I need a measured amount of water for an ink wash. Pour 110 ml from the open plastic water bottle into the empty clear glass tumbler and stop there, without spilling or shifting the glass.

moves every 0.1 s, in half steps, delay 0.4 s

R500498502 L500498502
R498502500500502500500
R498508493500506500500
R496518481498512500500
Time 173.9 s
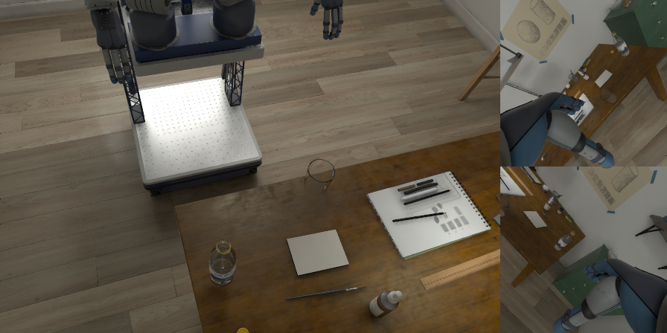C556 R441653416500600500530500404081t513490603i518589604m503590605r489590602e439583517 L559655466500600500470500595081t513510603i518411604m503411605r489410602e499583545

R493528468496516499500
R493540453495522497500
R496550439493528494500
R502558431492530492500
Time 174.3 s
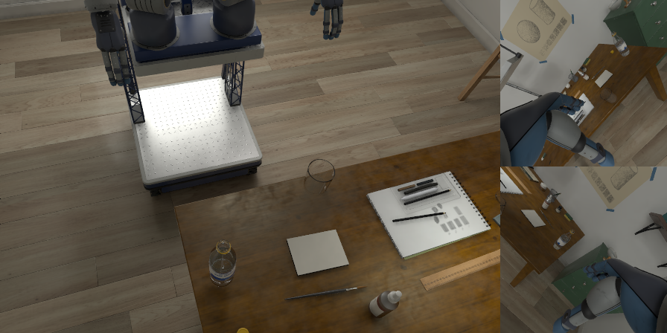C556 R441654414500600500527500404081t513490603i518589604m503590605r489590602e439583516 L559655466500600500470500595081t513510603i518411604m503411605r489410602e499583545

R509560428488528489500
R515562428487524487500
R523562429486520482500
R530562433485516478500
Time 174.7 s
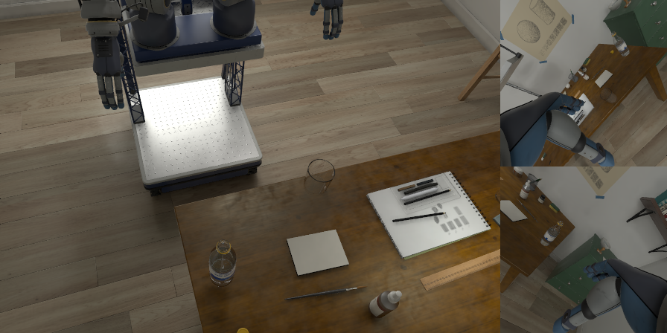C556 R440665401504600495506495400081t513490603i518589604m503590605r489590602e437584502 L559655466500600500470500595081t513510603i518411604m503411605r489410602e499583545

R534562436486514474500
R539562441489512471500
R542562444489510469500
R543560449490508467500
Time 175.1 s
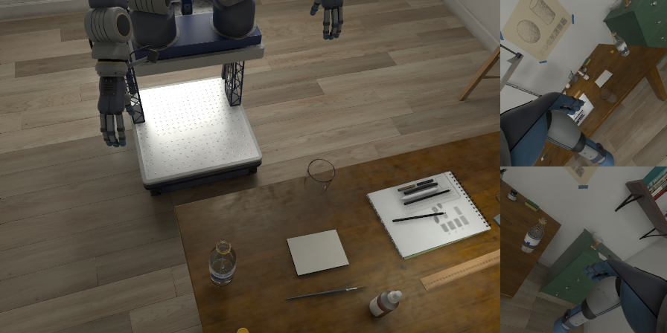C556 R444677387513598486491487401081t513490603i518589604m503590605r489590602e436588488 L559655466500600500470500595081t513510603i518411604m503411605r489410602e499583545

R544558453491506467500
R543556457492504465500
R542556461494504466500
R540554462494504464500
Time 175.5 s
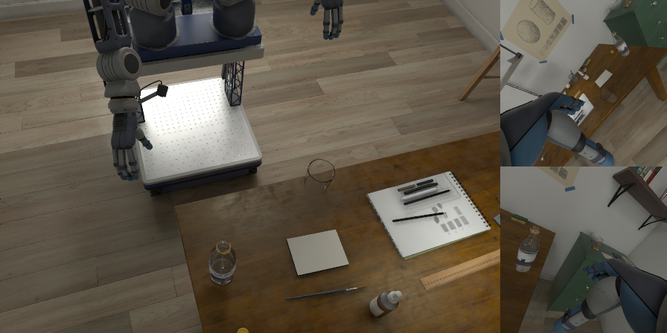C556 R453691374532592477480482404081t513490603i518589604m503590605r489590602e424597470 L559655466500600500470500595081t513510603i518411604m503411605r489410602e499583545

R541550465494504464500
R538548464494504464500
R537546466492502463500
R533544467493502461500
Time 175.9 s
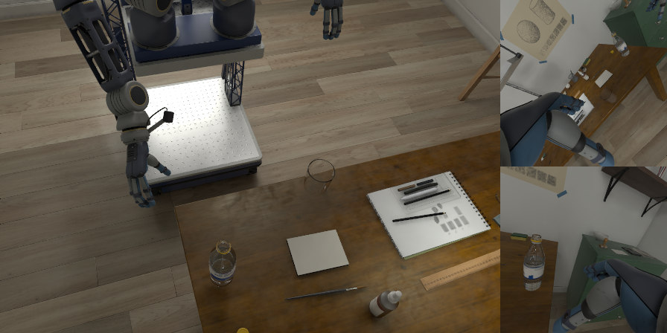C556 R463703364552580471472484405081t513490603i518589604m503590605r489590602e410615454 L559655466500600500470500595081t513510603i518411604m503411605r489410602e499583545

R530542468495504462500
R528538470494504464500
R526536469492502463500
R522534470492502463500
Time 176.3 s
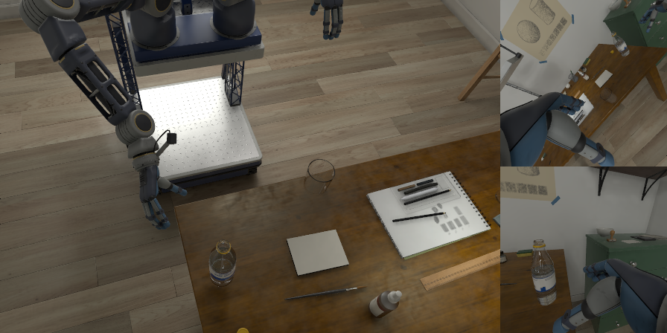C556 R472713356571562466466488407081t513490603i518589604m503590605r489590602e399639443 L559655466500600500470500595081t513510603i518411604m503411605r489410602e499583545

R519534472492502463500
R517530473490502465500
R512528474490502465500e523642522
R510524478491502469500e534620521
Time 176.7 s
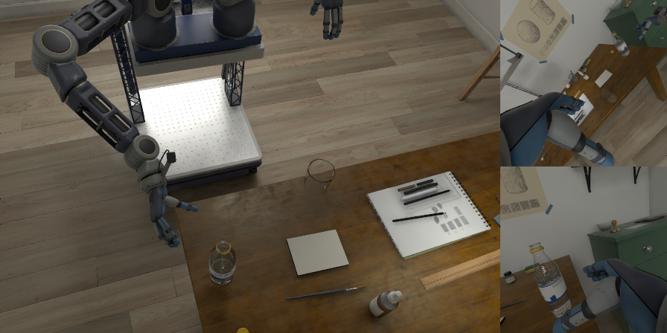C556 R479722348585536462461495408081t513490603i518589604m503590605r489590602e393676439 L559655466500600500470500595081t513510603i518411604m503411605r489410602e499583545

R509522481492502473500e538598520
R505514487493502480500e536570515
R504508493495500488500e526544510
R500502498496500493500e515524506
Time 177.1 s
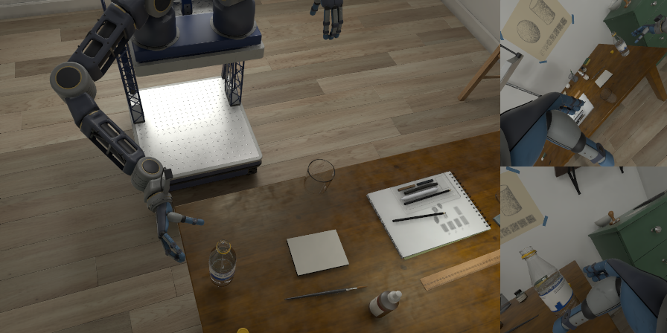C556 R482727342591514460460499408081t513490603i518589604m503590605r489590602e395698441 L559655466500600500470500595081t513510603i518411604m503411605r489410602e499583545

R502502500
hold
hold
hold
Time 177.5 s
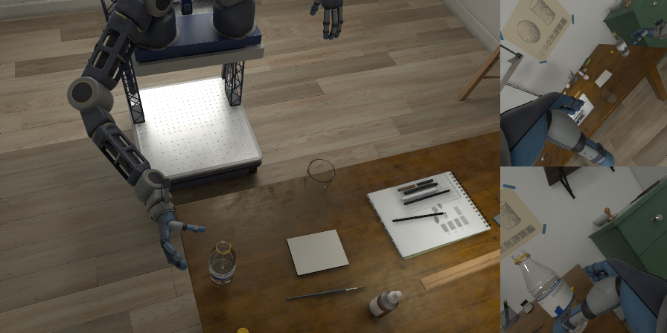C556 R483729339591501459459500409081t513490603i518589604m503590605r489590602e402714445 L559655466500600500470500595081t513510603i518411604m503411605r489410602e499583545

hold
R500496502
R499494504
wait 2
R502498500
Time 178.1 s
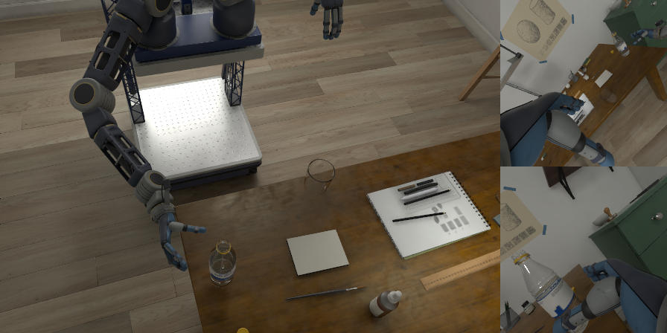C556 R483730339591499459459500409081t513490603i518589604m503590605r489590602e403715445 L559655466500600500470500595081t513510603i518411604m503411605r489410602e499583545

R511498497
R523498491e521486482
R542500481e538472470
R556500472t500501500i500499500r500499500e559466461
R565502470m500499500e571464460
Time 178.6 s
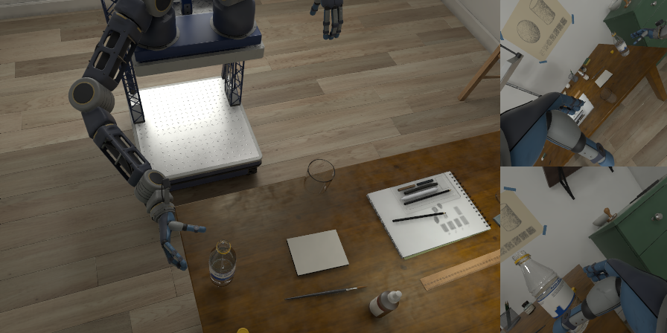C556 R483729339591499459459500409081t513490603i518589604m503590605r489590602e403715445 L559655466500600500470500595081t513510603i518411604m503411605r489410602e499583545

R560500471i500498501m500499500r500497500e572464464
R553498476t500502501m500497500e566466473
R543496482i500498501m500497500r500498500e559476479
R529496489t500502501e542482488
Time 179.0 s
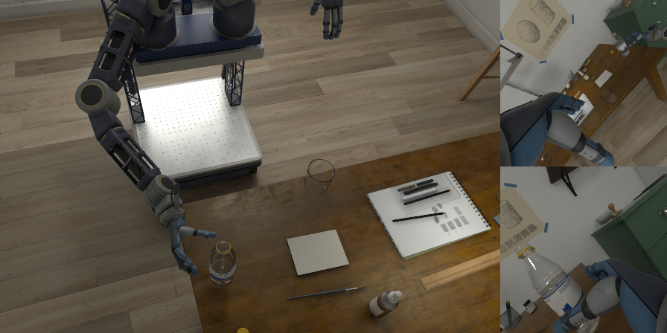C556 R491730335591499459459500409081t513490603i518589604m503590605r489590602e411710439 L559655466500600500470500595081t513510603i518411604m503411605r489410602e499583545

R518498494e527488492
R509498496i500498500m500499500
hold
Ri500499500
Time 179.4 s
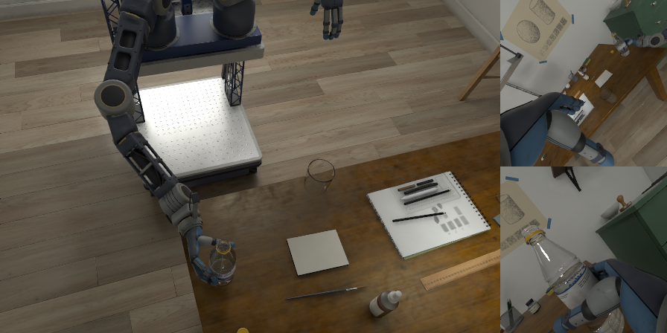C556 R502730330591499459459500409081t513492604i518587605m503587605r490587602e425704433 L559655466500600500470500595081t513510603i518411604m503411605r489410602e499583545

Rt500506500m500494500r500494500
Rt500512500m500488500r500488500
Rt500511500m500488500r500488500
Rt500510500m500488500r500488500
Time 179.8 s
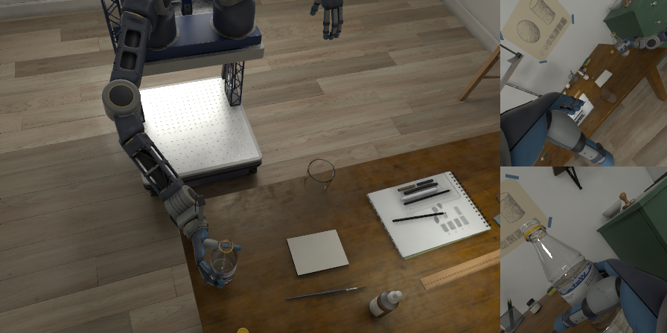C556 R505730328591499459459500409080t513493604i518585605m503586605r490586602e429702432 L559655466500600500470500595081t513510603i518411604m503411605r489410602e499583545

Rt500511500m500488500
Rt500503500i500497501m500501500r500499500
Rt500512499i500491501m500500499r500502500
Rt501523497i500484502m500497499
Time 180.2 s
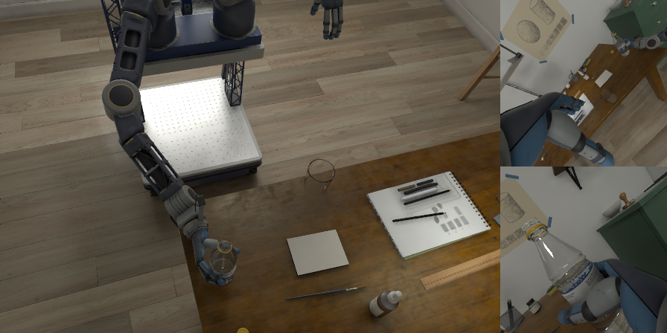C556 R505730328591499459459500409065t513503605i518585605m503576605r490576602e429702432 L559655466500600500470500595081t513510603i518411604m503411605r489410602e499583545

R498496501t502529494i499483502m500493499r500497500
R498490501i499487501m500491499
R498480501t502529492i500484499m500487498r500496500
R500464502500500500500r500496500
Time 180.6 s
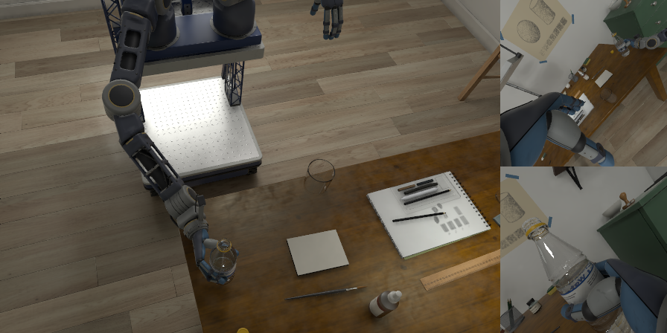C556 R505730328591499459459500409055t513509605i518582606m503572605r489573602e429702432 L559655466500600500470500595081t513510603i518411604m503411605r489410602e499583545

R500456502r500495499
R500460502t502526493i500489500
R500472502
hold
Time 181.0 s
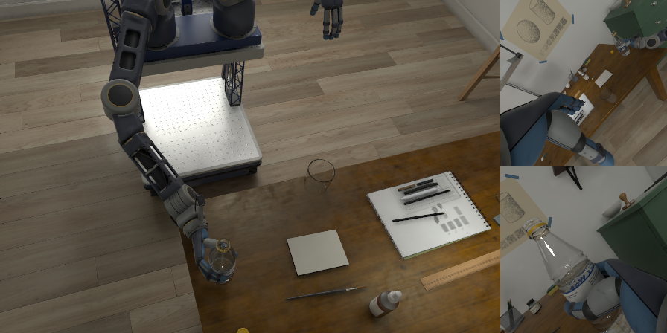C556 R505729328591500459459500409046t512514604i517575606m503570605r489572602e428701432 L559655466500600500470500595081t513510603i518411604m503411605r489410602e499583545

hold
R500496502
hold
hold
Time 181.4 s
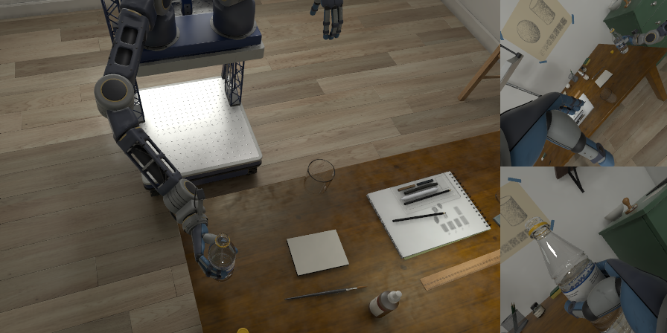C556 R505722329591500459459500409044t513515604i517573605m503570605r489572602e425697431 L559655466500600500470500595081t513510603i518411604m503411605r489410602e499583545

R504496507
R510496517500498502500
R518494529
R526494539500498502500
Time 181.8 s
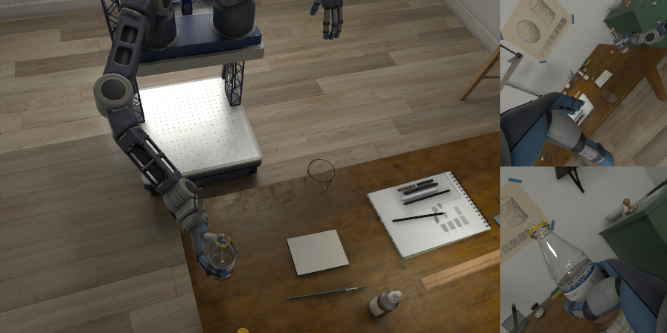C556 R505721329591500459459500409044t513515604i517573605m503570605r489572602e425696430 L559655466500600500470500595081t513510603i518411604m503411605r489410602e499583545

R536494554500496502500
R542492566499494504500
R546494573498494508500
R548494575495494513500
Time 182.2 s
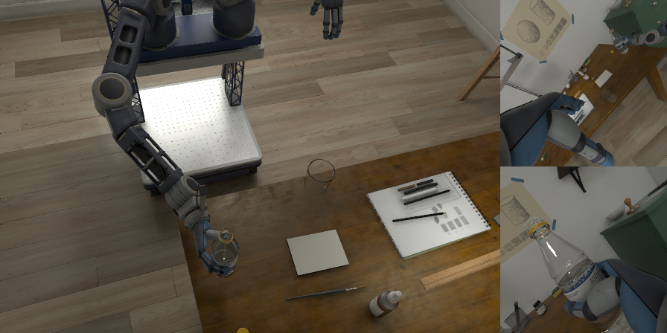C556 R507721332591500460460500409044t512515604i517573605m503570605r489572602e424695430 L559655466500600500470500595081t513510603i518411604m503411605r489410602e499583545

R546496573493494519500
R544492566492494523500
R539494559490494526500e512466493
R535496552489494530500e518464492
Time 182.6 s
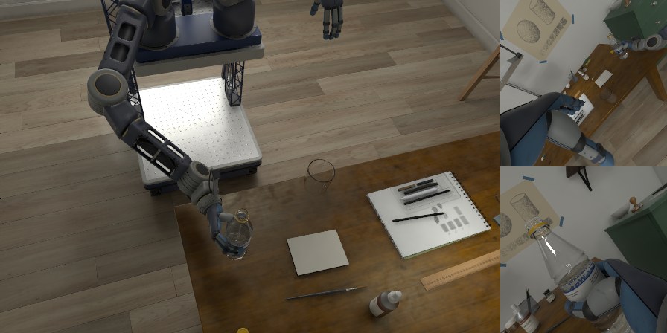C556 R516720344593503463463498407044t512515604i517573605m503570605r489572602e421692430 L559655466500600500470500595081t513510603i518411604m503411605r489410602e499583545

R531498549488496532500e525458492
R532496547486496534500e530446493
R529498544486496534500
R528498540486494534500
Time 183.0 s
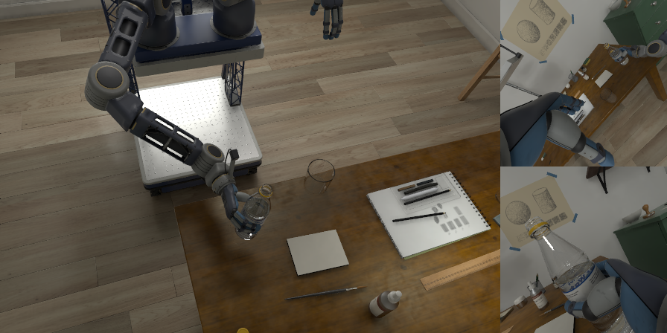C556 R525720359593515466468487406044t513515604i517573605m503570605r489572602e423684428 L559655466500600500470500595081t513510603i518411604m503411605r489410602e499583545

R526504539488496534500
R524500537486496534500
R524502537486496534500
R523504534486496534500
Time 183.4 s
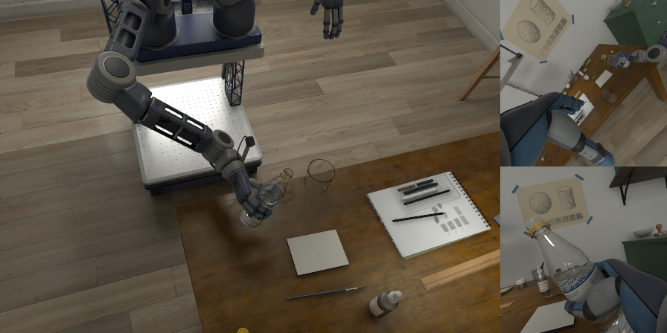C556 R531721368588534466475471408044t513515604i517573605m503570605r489572602e429674427 L559654466500600500470500595081t513510603i518411604m503411605r489410602e499582545

R521504532484496531500
R520504529484496531500
R516504527486498532500
R515504522486500532500
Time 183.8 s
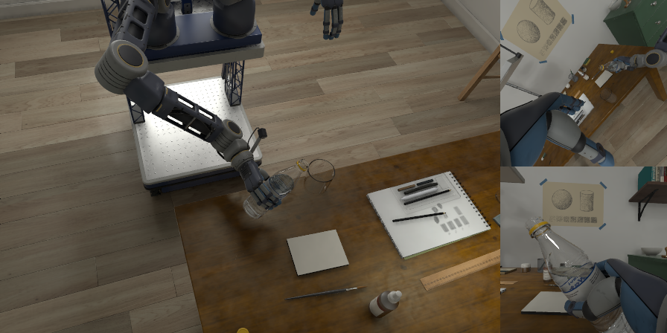C556 R536723376578551464487457411044t513515604i517573605m503570605r489572602e437665427 L559655466500600500470500595081t513510603i518411604m503411605r489410602e499582545

R512506519487500530500
R512506517488498526500e533490508
R507504512489500522500
R505504512491500519500t502530491i500483499m501487498r501495500
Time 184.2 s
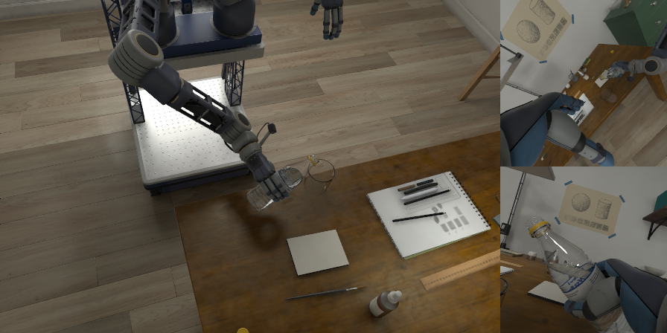C556 R541725382564565459502445416044t513515604i517573605m503570605r489572602e449656428 L559655466500600500470500595081t513510603i518411604m503411605r489410602e499582545

R504500507492500515500
R502500507495500513500
R501500504496500509500
Rt502531491i500484499m500486498
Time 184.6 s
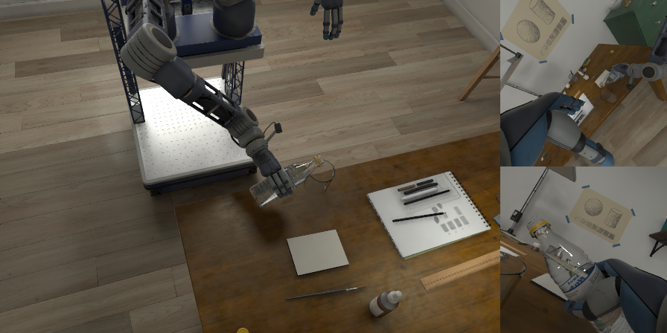C556 R543728385553571454512440421044t513515604i517573605m503570605r489572602e454655430 L559655466500600500470500595081t513510603i518411604m503411605r489410602e499583545

R500498502500500502500
R500496502
hold
hold
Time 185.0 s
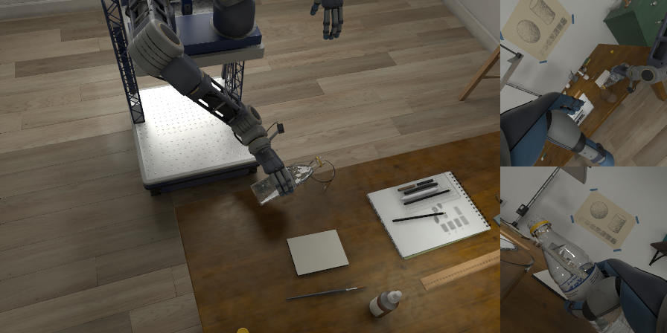C556 R543728385547574451518438424043t514515604i517572605m503569605r490571602e458653431 L559655466500600500470500595081t513510603i518411604m503411605r489410602e499583545

hold
hold
hold
hold
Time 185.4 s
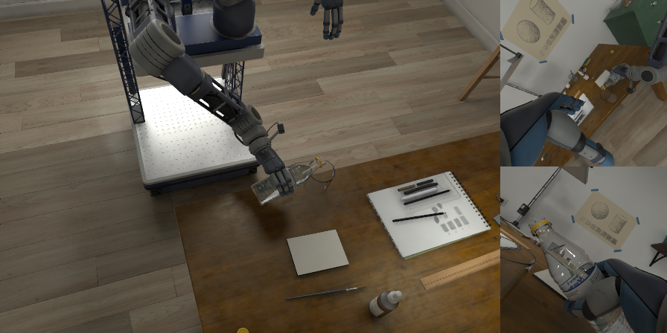C556 R543729386546574451518438424043t514515604i517572605m503569606r490571602e458653431 L559655466500600500470500595081t513510603i518411604m503411605r489410602e499583545

hold
hold
R498500501497500505500
R496504501496500509500
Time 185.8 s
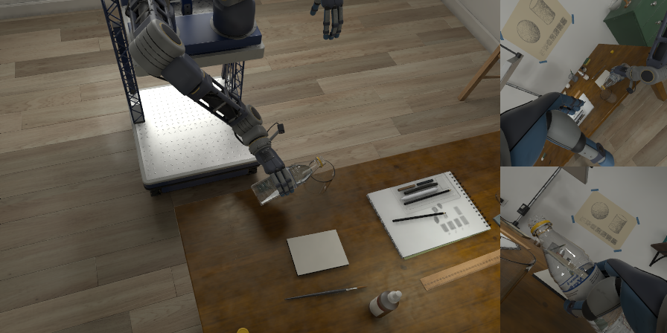C556 R543729386546574451518438424043t514514604i517572605m503569606r490571602e458653431 L559655466500600500470500595081t513510603i518411604m503411605r489410602e499583545

R496498501496500509500
R496492501496500509500
R498490501495500511500
R498488501495500511500
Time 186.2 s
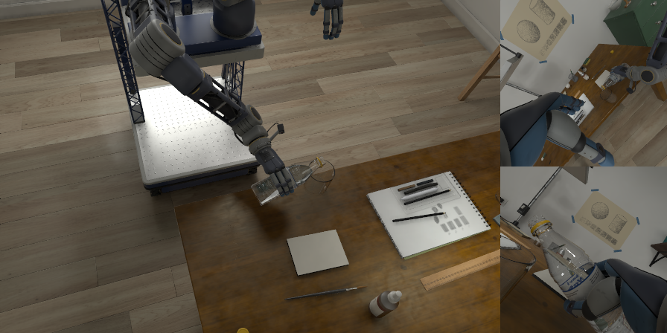C556 R543729385545574450519438424043t514514604i517572605m503569606r490571602e459653431 L559655466500600500470500595081t513510603i518411604m503411605r489410602e499583545

R498488501496500509500
R498490501496502507500
R500492502496500507500
R500492502496500507500
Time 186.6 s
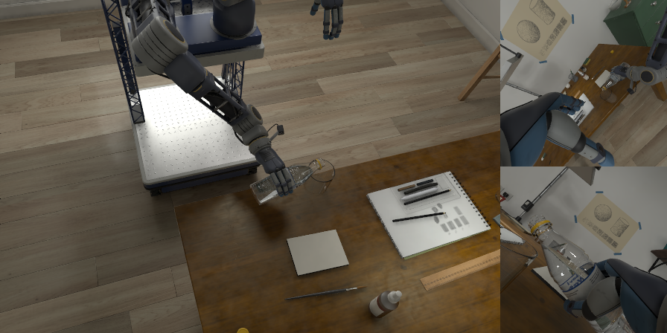C556 R542729385540576448523437426043t514514604i517572605m503569606r490571602e460651432 L559655466500600500470500595081t513510603i518411604m503411605r489410602e499583545

R498492501497500505500
R500492502497500505500
R500492502
R500492502497500503500
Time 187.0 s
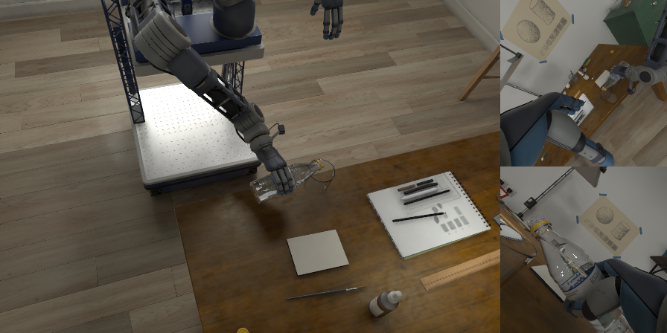C556 R542728385535576446527436428043t514514604i517572605m503569606r490571602e462649433 L559655466500600500470500595081t513510603i518411604m503411605r489410602e499583545

R498494501499500504500
R498494501499500504500
hold
hold
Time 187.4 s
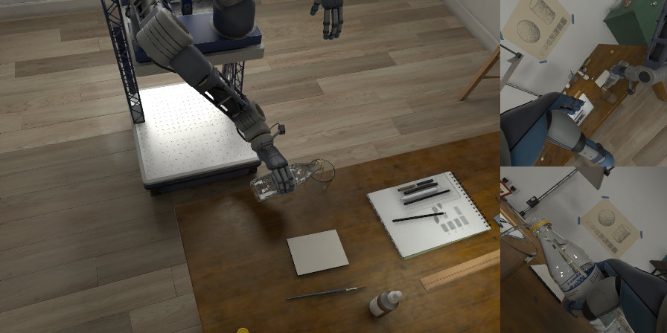C556 R542727385532576444529436429043t514514604i517572605m503569606r490571602e463648434 L559655466500600500470500595081t513510603i518411604m503411605r489410602e499583545

hold
R500496502
hold
hold
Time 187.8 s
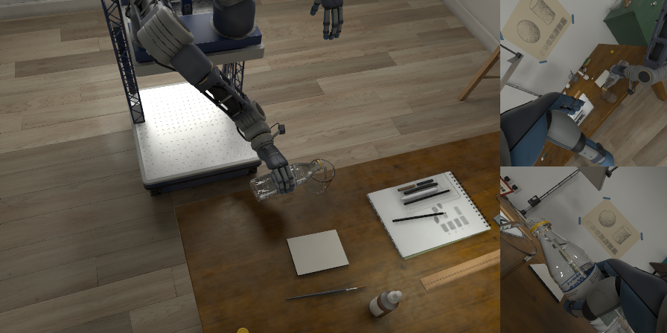C556 R542726385531577443531436430043t514515604i517572605m503569606r490571602e463647434 L559655466500600500470500595081t513510603i518411604m503411605r489410602e499583545

hold
hold
hold
hold
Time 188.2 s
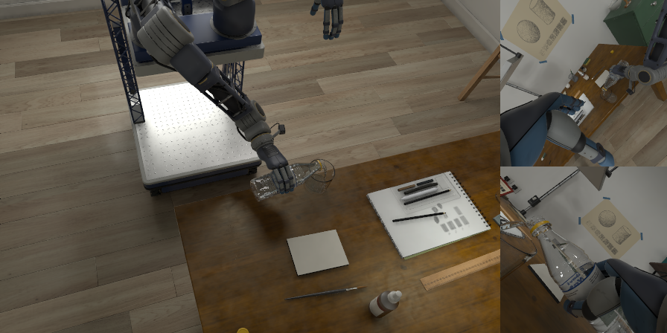C556 R542726385531577443531436430043t514515604i517572605m503569606r490571602e464647434 L559655466500600500470500595081t513510603i518411604m503411605r489410602e499583545

hold
hold
hold
hold
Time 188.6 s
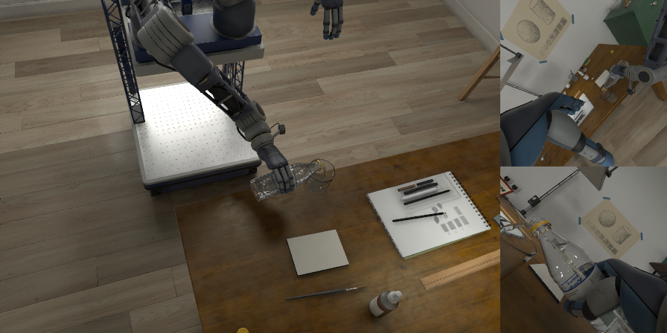C556 R542726385531577443531436430043t514515604i517572605m503569606r490571602e464647434 L559655466500600500470500595081t513510603i518411604m503411605r489410602e499583545

hold
hold
hold
hold
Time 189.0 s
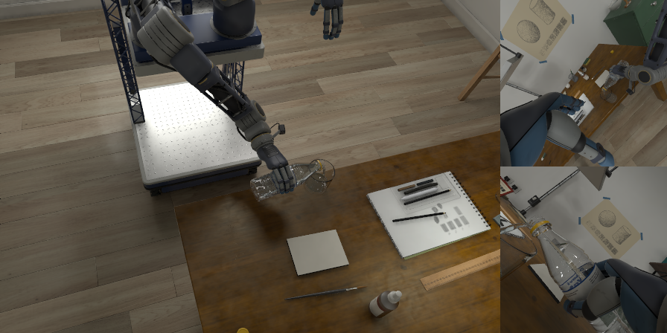C556 R542726385531577443531436430043t514515604i517572605m503569606r490571602e464647434 L559655466500600500470500595081t513510603i518411604m503411605r489410602e499583545

hold
hold
hold
hold
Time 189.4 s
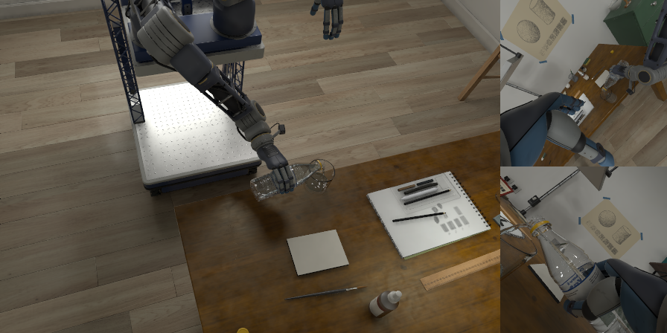C556 R542726385531577443531436430043t514515604i517572605m503569606r490571602e464647434 L559655466500600500470500595081t513510603i518411604m503411605r489410602e499583545

hold
hold
hold
hold
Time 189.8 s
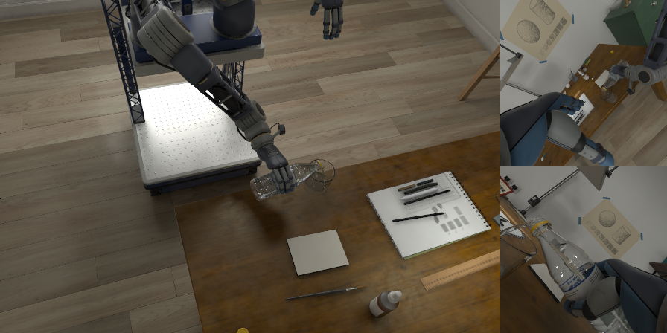C556 R542726385531577443531436430043t514515604i517572605m503569606r490571602e464647434 L559655466500600500470500595081t513510603i518411604m503411605r489410602e499583545

R500496502500500502500
hold
hold
hold
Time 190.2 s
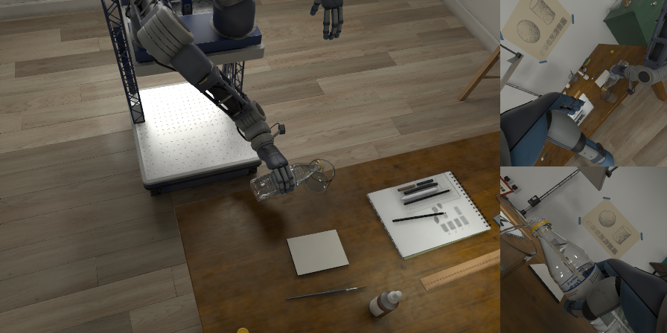C556 R542726385531577443531436430043t514515604i517572605m503569606r490571602e464647434 L559655466500600500470500595081t513510603i518411604m503411605r489410602e499583545

hold
hold
hold
hold
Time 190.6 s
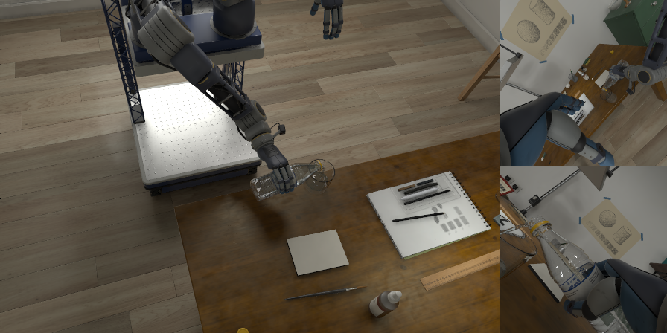C556 R542726385530577443531436430043t514515604i517572605m503569606r490571602e464647434 L559655466500600500470500595081t513510603i518411604m503411605r489410602e499583545

hold
hold
hold
hold
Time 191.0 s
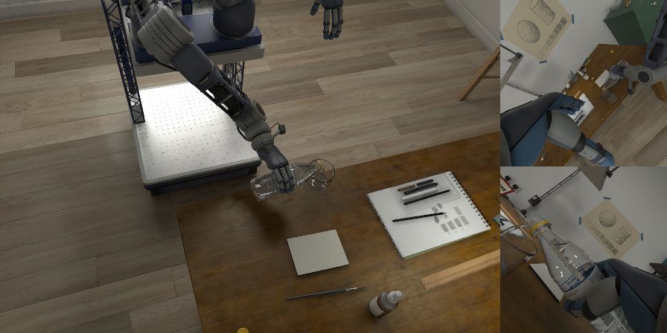C556 R542726385530577443531436430043t514515604i517572605m503569606r490571602e464647434 L559655466500600500470500595081t513510603i518411604m503411605r489410602e499583545

hold
hold
hold
hold
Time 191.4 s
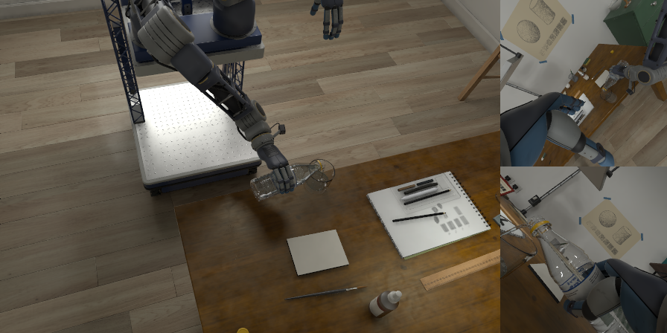C556 R542726385530577443531436430043t514515604i517572605m503569606r490571602e464647434 L559655466500600500470500595081t513510603i518411604m503411605r489410602e499583545

hold
hold
hold
hold
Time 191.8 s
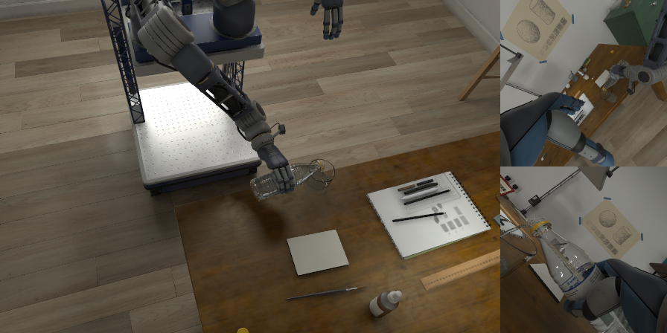C556 R542726385530577443531436430043t514515604i517572605m503569606r490571602e464647434 L559655466500600500470500595081t513510603i518411604m503411605r489410602e499583545

hold
hold
hold
hold
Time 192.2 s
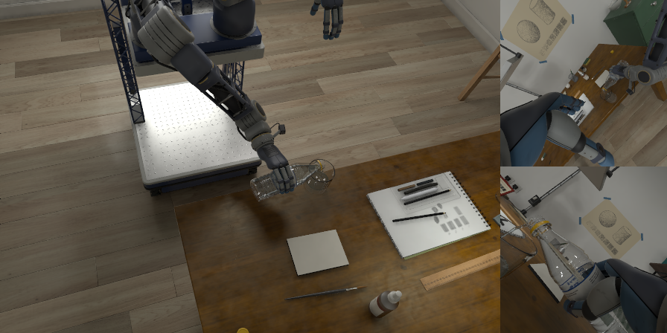C556 R542726385530577443531436430043t514515604i517572605m503569606r490571602e464647434 L559655466500600500470500595081t513510603i518411604m503411605r489410602e499583545

hold
hold
hold
R498494501
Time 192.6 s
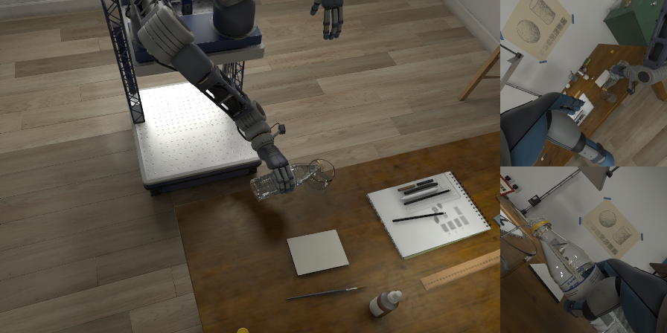C556 R542726385530577443531436430043t514515604i517572605m503569606r490571602e464647434 L559655466500600500470500595081t513510603i518411604m503411605r489410602e499583545

hold
R500496502
hold
hold
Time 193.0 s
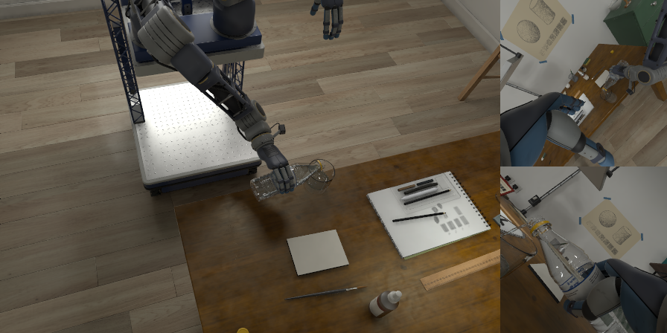C556 R542726385530577443531436430043t514515604i517572605m503569606r490571602e464647434 L559655466500600500470500595081t513510603i518411604m503411605r489410602e499583545

hold
hold
R498498501500500498500
R500500502501500494500
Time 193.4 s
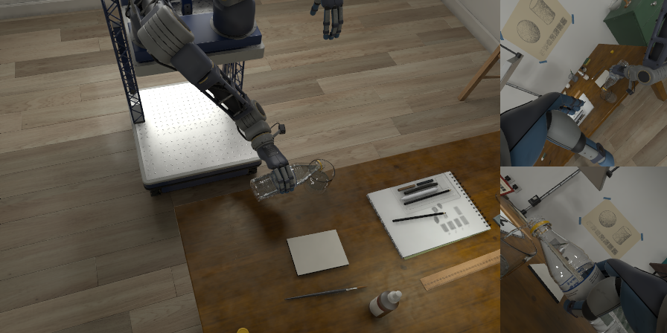C556 R542726385530577443531436430043t514515604i517572605m503569606r490571602e464646434 L559655466500600500470500595081t513510603i518411604m503411605r489410602e499583545

R500504502504500491500
R500506502505500489500
R500506502505500487500
R501506502507500487500
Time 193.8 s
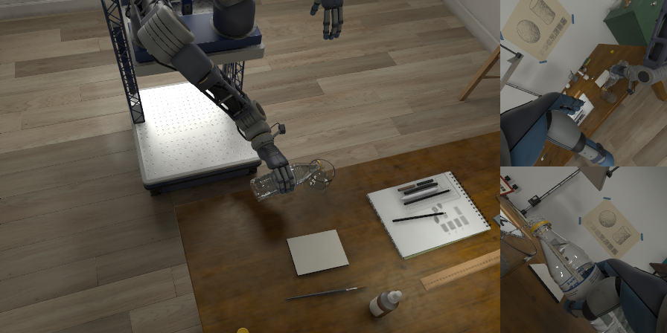C556 R542726385530577443531436430043t514515604i517572605m503569606r490571602e464647434 L559655466500600500470500595081t513510603i518411604m503411605r489410602e499583545

R501504502507500489500
R499502504504500491500
R499502504
R500500502501500496500
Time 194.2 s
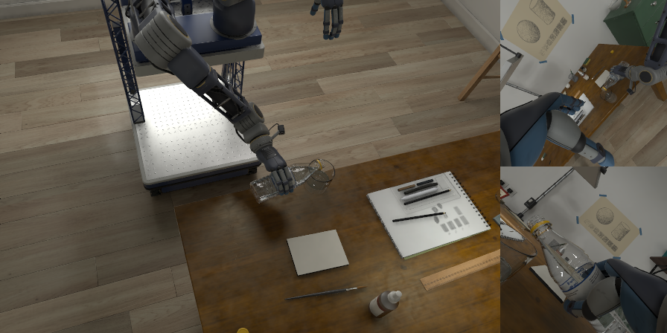C556 R542728385536576446526436428043t514515604i517572605m503569606r490571602e462649433 L559655466500600500470500595081t513510603i518411604m503411605r489410602e499583545

hold
hold
hold
hold
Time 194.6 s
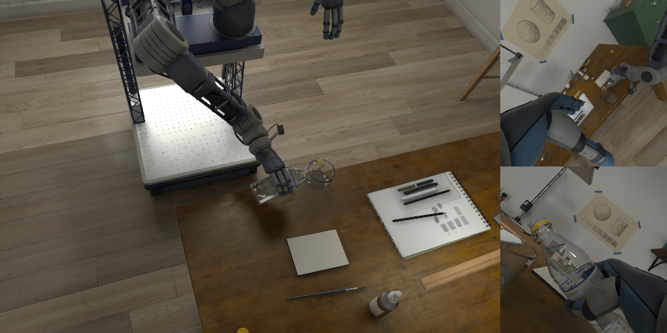C556 R543729385541575449521437425043t514515604i517572605m503569606r490571602e460652432 L559655466500600500470500595081t513510603i518411604m503411605r489410602e499583545

hold
hold
hold
hold
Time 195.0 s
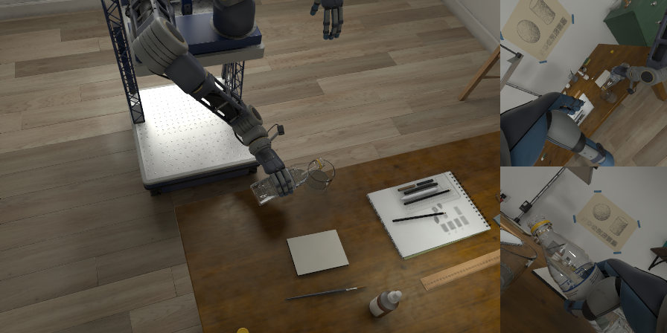C556 R543729385542575449521437425043t514515604i517572605m503569606r490571602e460652432 L559655466500600500470500595081t513510603i518411604m503411605r489410602e499583545

hold
R498494501501500496500
R496492499504500493500e483508494
R493488496508500485500e473510492
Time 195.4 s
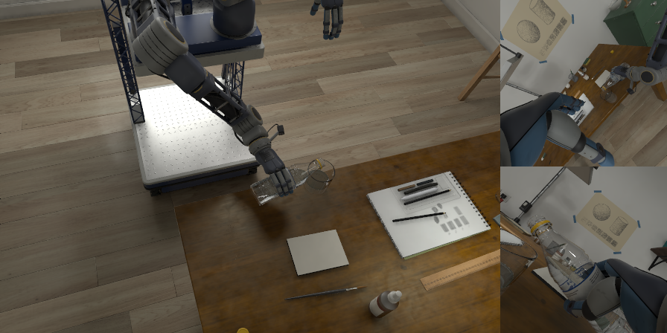C556 R543729385542575449521437425043t514515604i517572605m503569606r490571602e460652432 L559655466500600500470500595081t513510603i518411604m503411605r489410602e499583545

R492484492511500480500
R488484489512500474500
R485482486513500470500
R484484482516500467500
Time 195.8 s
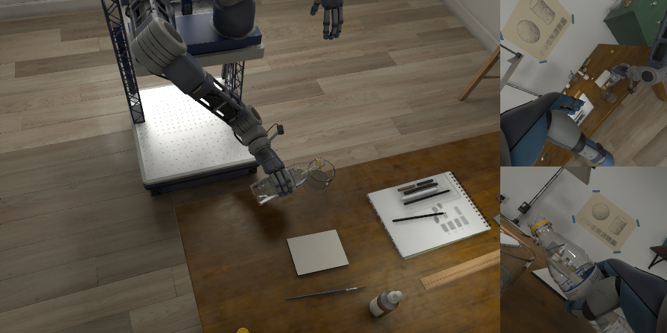C556 R543729385544574450519437424043t514515604i517572605m503569606r490571602e459653431 L559655466500600500470500595081t513510603i518411604m503411605r489410602e499583545

R482484479516500467500
R479488476514502468500
R477488474514504468500
R478490472516504467500
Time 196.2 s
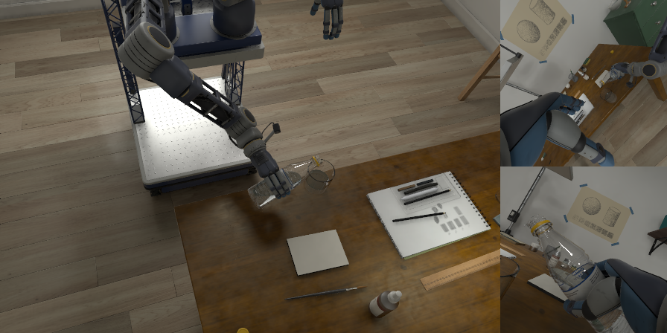C556 R541726383557569456508442419043t514515604i517572605m503569606r490571602e451655429 L559655466500600500470500595081t513510603i518411604m503411605r489410602e499583545

R477490468514504466500
R475492467514504468500e453548497
R473492465514504468500e459548498
R472492464514504466500
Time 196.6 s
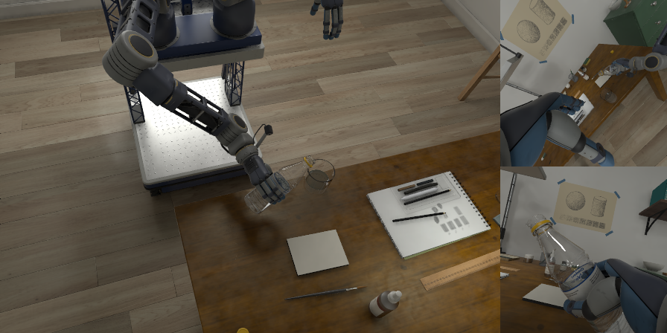C556 R537723378572558462494451413043t514515604i517572605m503569606r490571602e441660427 L559655466500600500470500595081t513510603i518411604m503411605r489410602e499583545

R472494462512504466500
R471496460512504468500
R471496460512504468500
R467496457512504468500
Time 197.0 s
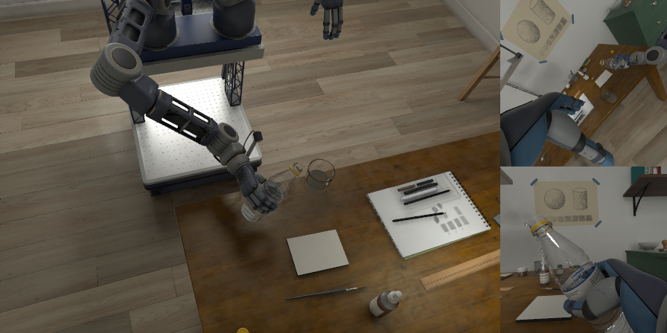C556 R533722370584543466480465409043t514515604i517572605m503569606r490571602e432669427 L559655466500600500470500595081t513510603i518411604m503411605r489410602e499583545

R466498453512504468500
R460500445511506472500
R457500438510506476500
R451502429506506483500
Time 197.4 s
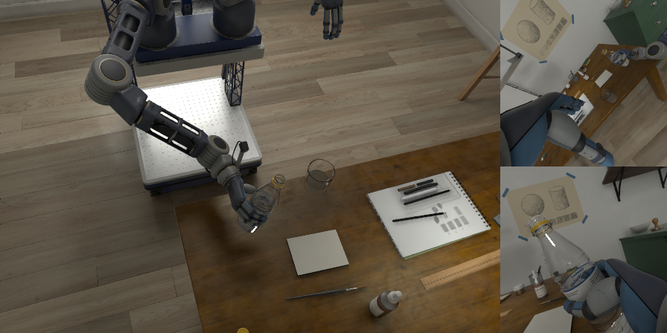C556 R527721362591524466471479407043t514515604i517572605m503569606r490571602e425679428 L559655466500600500470500595081t513510603i518411604m503411605r489410602e499583545

R448504424502506490500
R450508426501506494500
R454512433501506496500
R463518448
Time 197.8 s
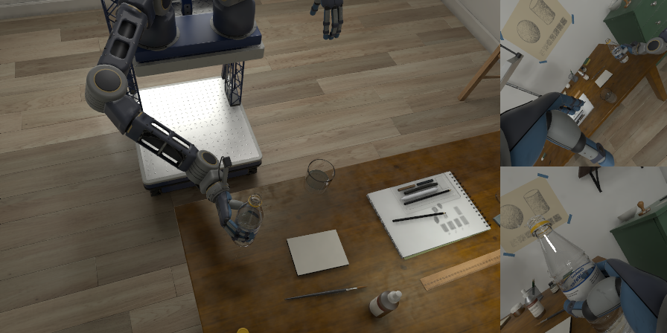C556 R519720350593507464464494407043t514515604i517572605m503569606r490571602e421689429 L559655466500600500470500595081t513510603i518411604m503411605r489410602e499583545

R473522465500504500500
R488524483
R495524495
R498516500
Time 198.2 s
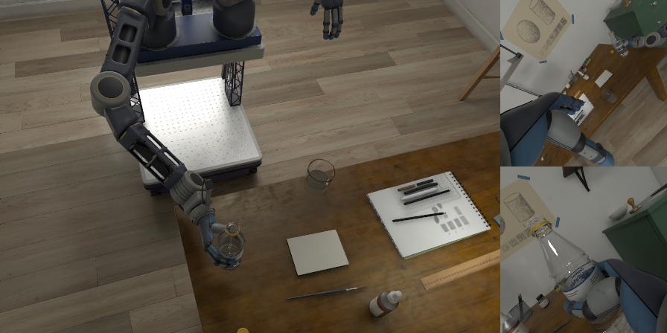C556 R509723334592502461461498408043t514515604i517572605m503569606r490571602e423695430 L559655466500600500470500595081t513510603i518411604m503411605r489410602e499583545

R500508502
R500502502
hold
hold
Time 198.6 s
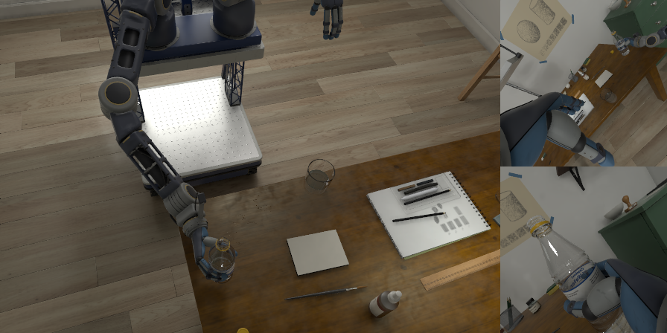C556 R505728329591502459459498409043t514515604i517572605m503569606r490571602e427700431 L559655466500600500470500595081t513510603i518411604m503411605r489410602e499583545

Rt502524494i500488499m500489498r500497500
Rt500508499i500496500m500496499r500499500
Rt500499500i500501500m500501500r500501500
Rt500497500i500503500m500503500r500503500
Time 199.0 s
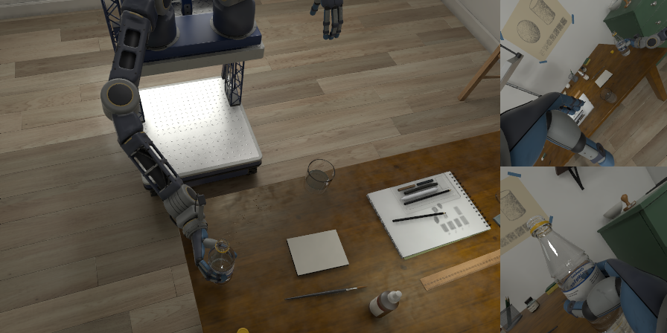C556 R505730329591502459459498409043t514515604i517572605m503569606r490571602e428701431 L559655466500600500470500595081t513510603i518411604m503411605r489410602e499583545

Rt500497500i500505500m500505500r500505500
Rt500482500i500516499m500516499r500514500
Rt500481500i501517498r500514500
Ri501509499r500508500
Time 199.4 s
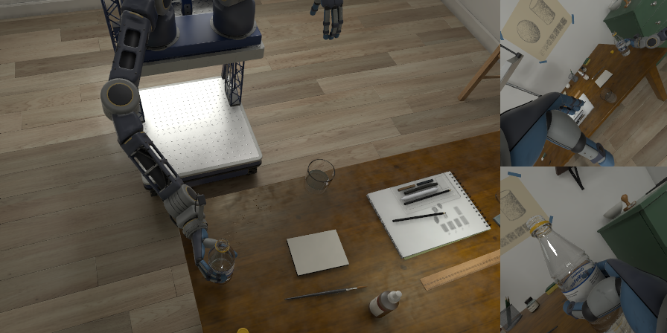C556 R505730329591502459459498409046t514512604i516573605m503570606r489572602e428701431 L559655466500600500470500595081t513510603i518411604m503411605r489410602e499583545

R501498502t499496500m501503500
Ri501498501
R500498502t499498499m500503500r500504500
R493498504
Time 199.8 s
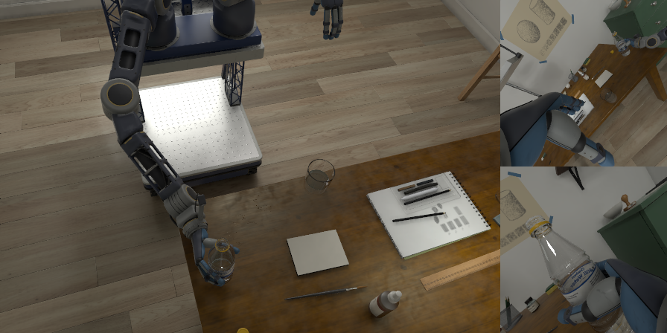C556 R505730328591502459459498409077t513497605i517589604m503583606r489584603e428701431 L559655466500600500470500595081t513510603i518411604m503411605r489410602e499583545

R483496510t500497499m500503500
R469494517e460484503
R454492522e448480504
R442486525
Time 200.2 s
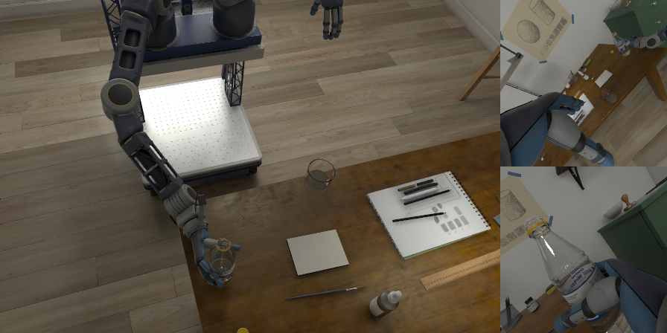C556 R505730328591502459459498409081t513492604i518590604m503587605r489587603e428701431 L559655466500600500470500595081t513510603i518411604m503411605r489410602e499583545

R438482528
R430476533
R430472533
R444476526
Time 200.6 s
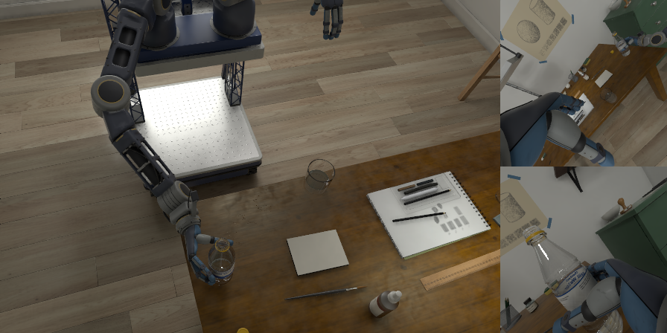C556 R499729331591502459459498409081t513489603i518589604m503590605r489590602e420698432 L559655466500600500470500595081t513510603i518411604m503411605r489410602e499583545

R465484518
R483490510
hold
hold
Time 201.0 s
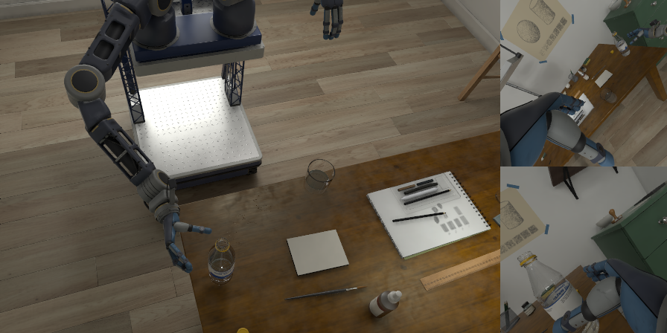C556 R484725338591502459459498409081t513489603i518589604m503590605r489590602e404694436 L559655466500600500470500595081t513510603i518411604m503411605r489410602e499583545

hold
hold
hold
hold
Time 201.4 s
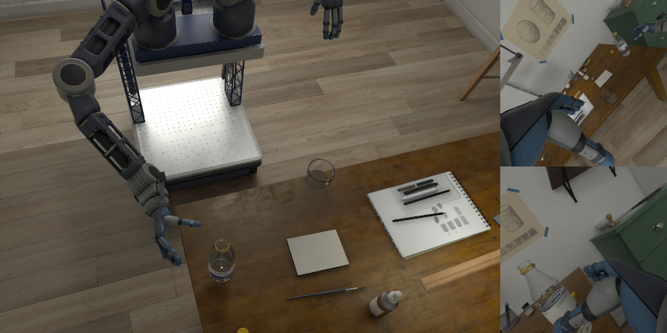C556 R480723340591502459459498409081t513489603i518589604m503590605r489590602e399692438 L559655466500600500470500595081t513510603i518411604m503411605r489410602e499583545

hold
hold
hold
hold
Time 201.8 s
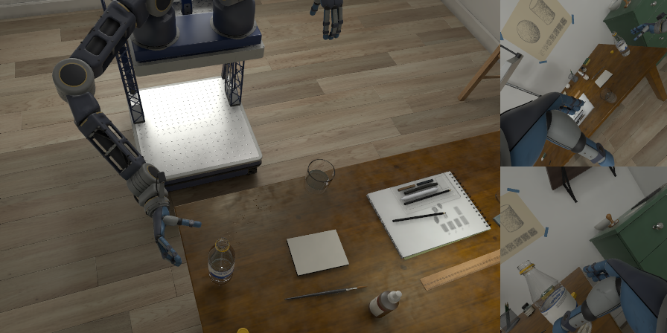C556 R480723340591502459459498409081t513489603i518589604m503590605r489590602e399692438 L559655466500600500470500595081t513510603i518411604m503411605r489410602e499583545

hold
hold
hold
hold
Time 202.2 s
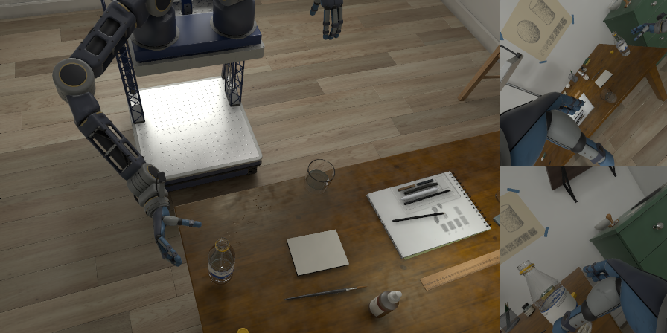C556 R480723340591502459459498409081t513489603i518589604m503590605r489590602e399692438 L559655466500600500470500595081t513510603i518411604m503411605r489410602e499583545

hold
hold
hold
hold
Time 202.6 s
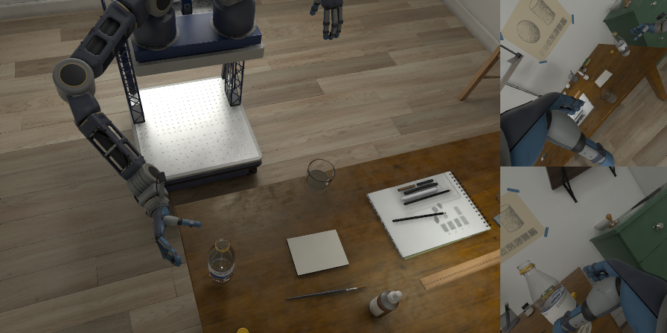C556 R480723340591502459459498409081t513489603i518589604m503590605r489590602e399692438 L559655466500600500470500595081t513510603i518411604m503411605r489410602e499583545

done
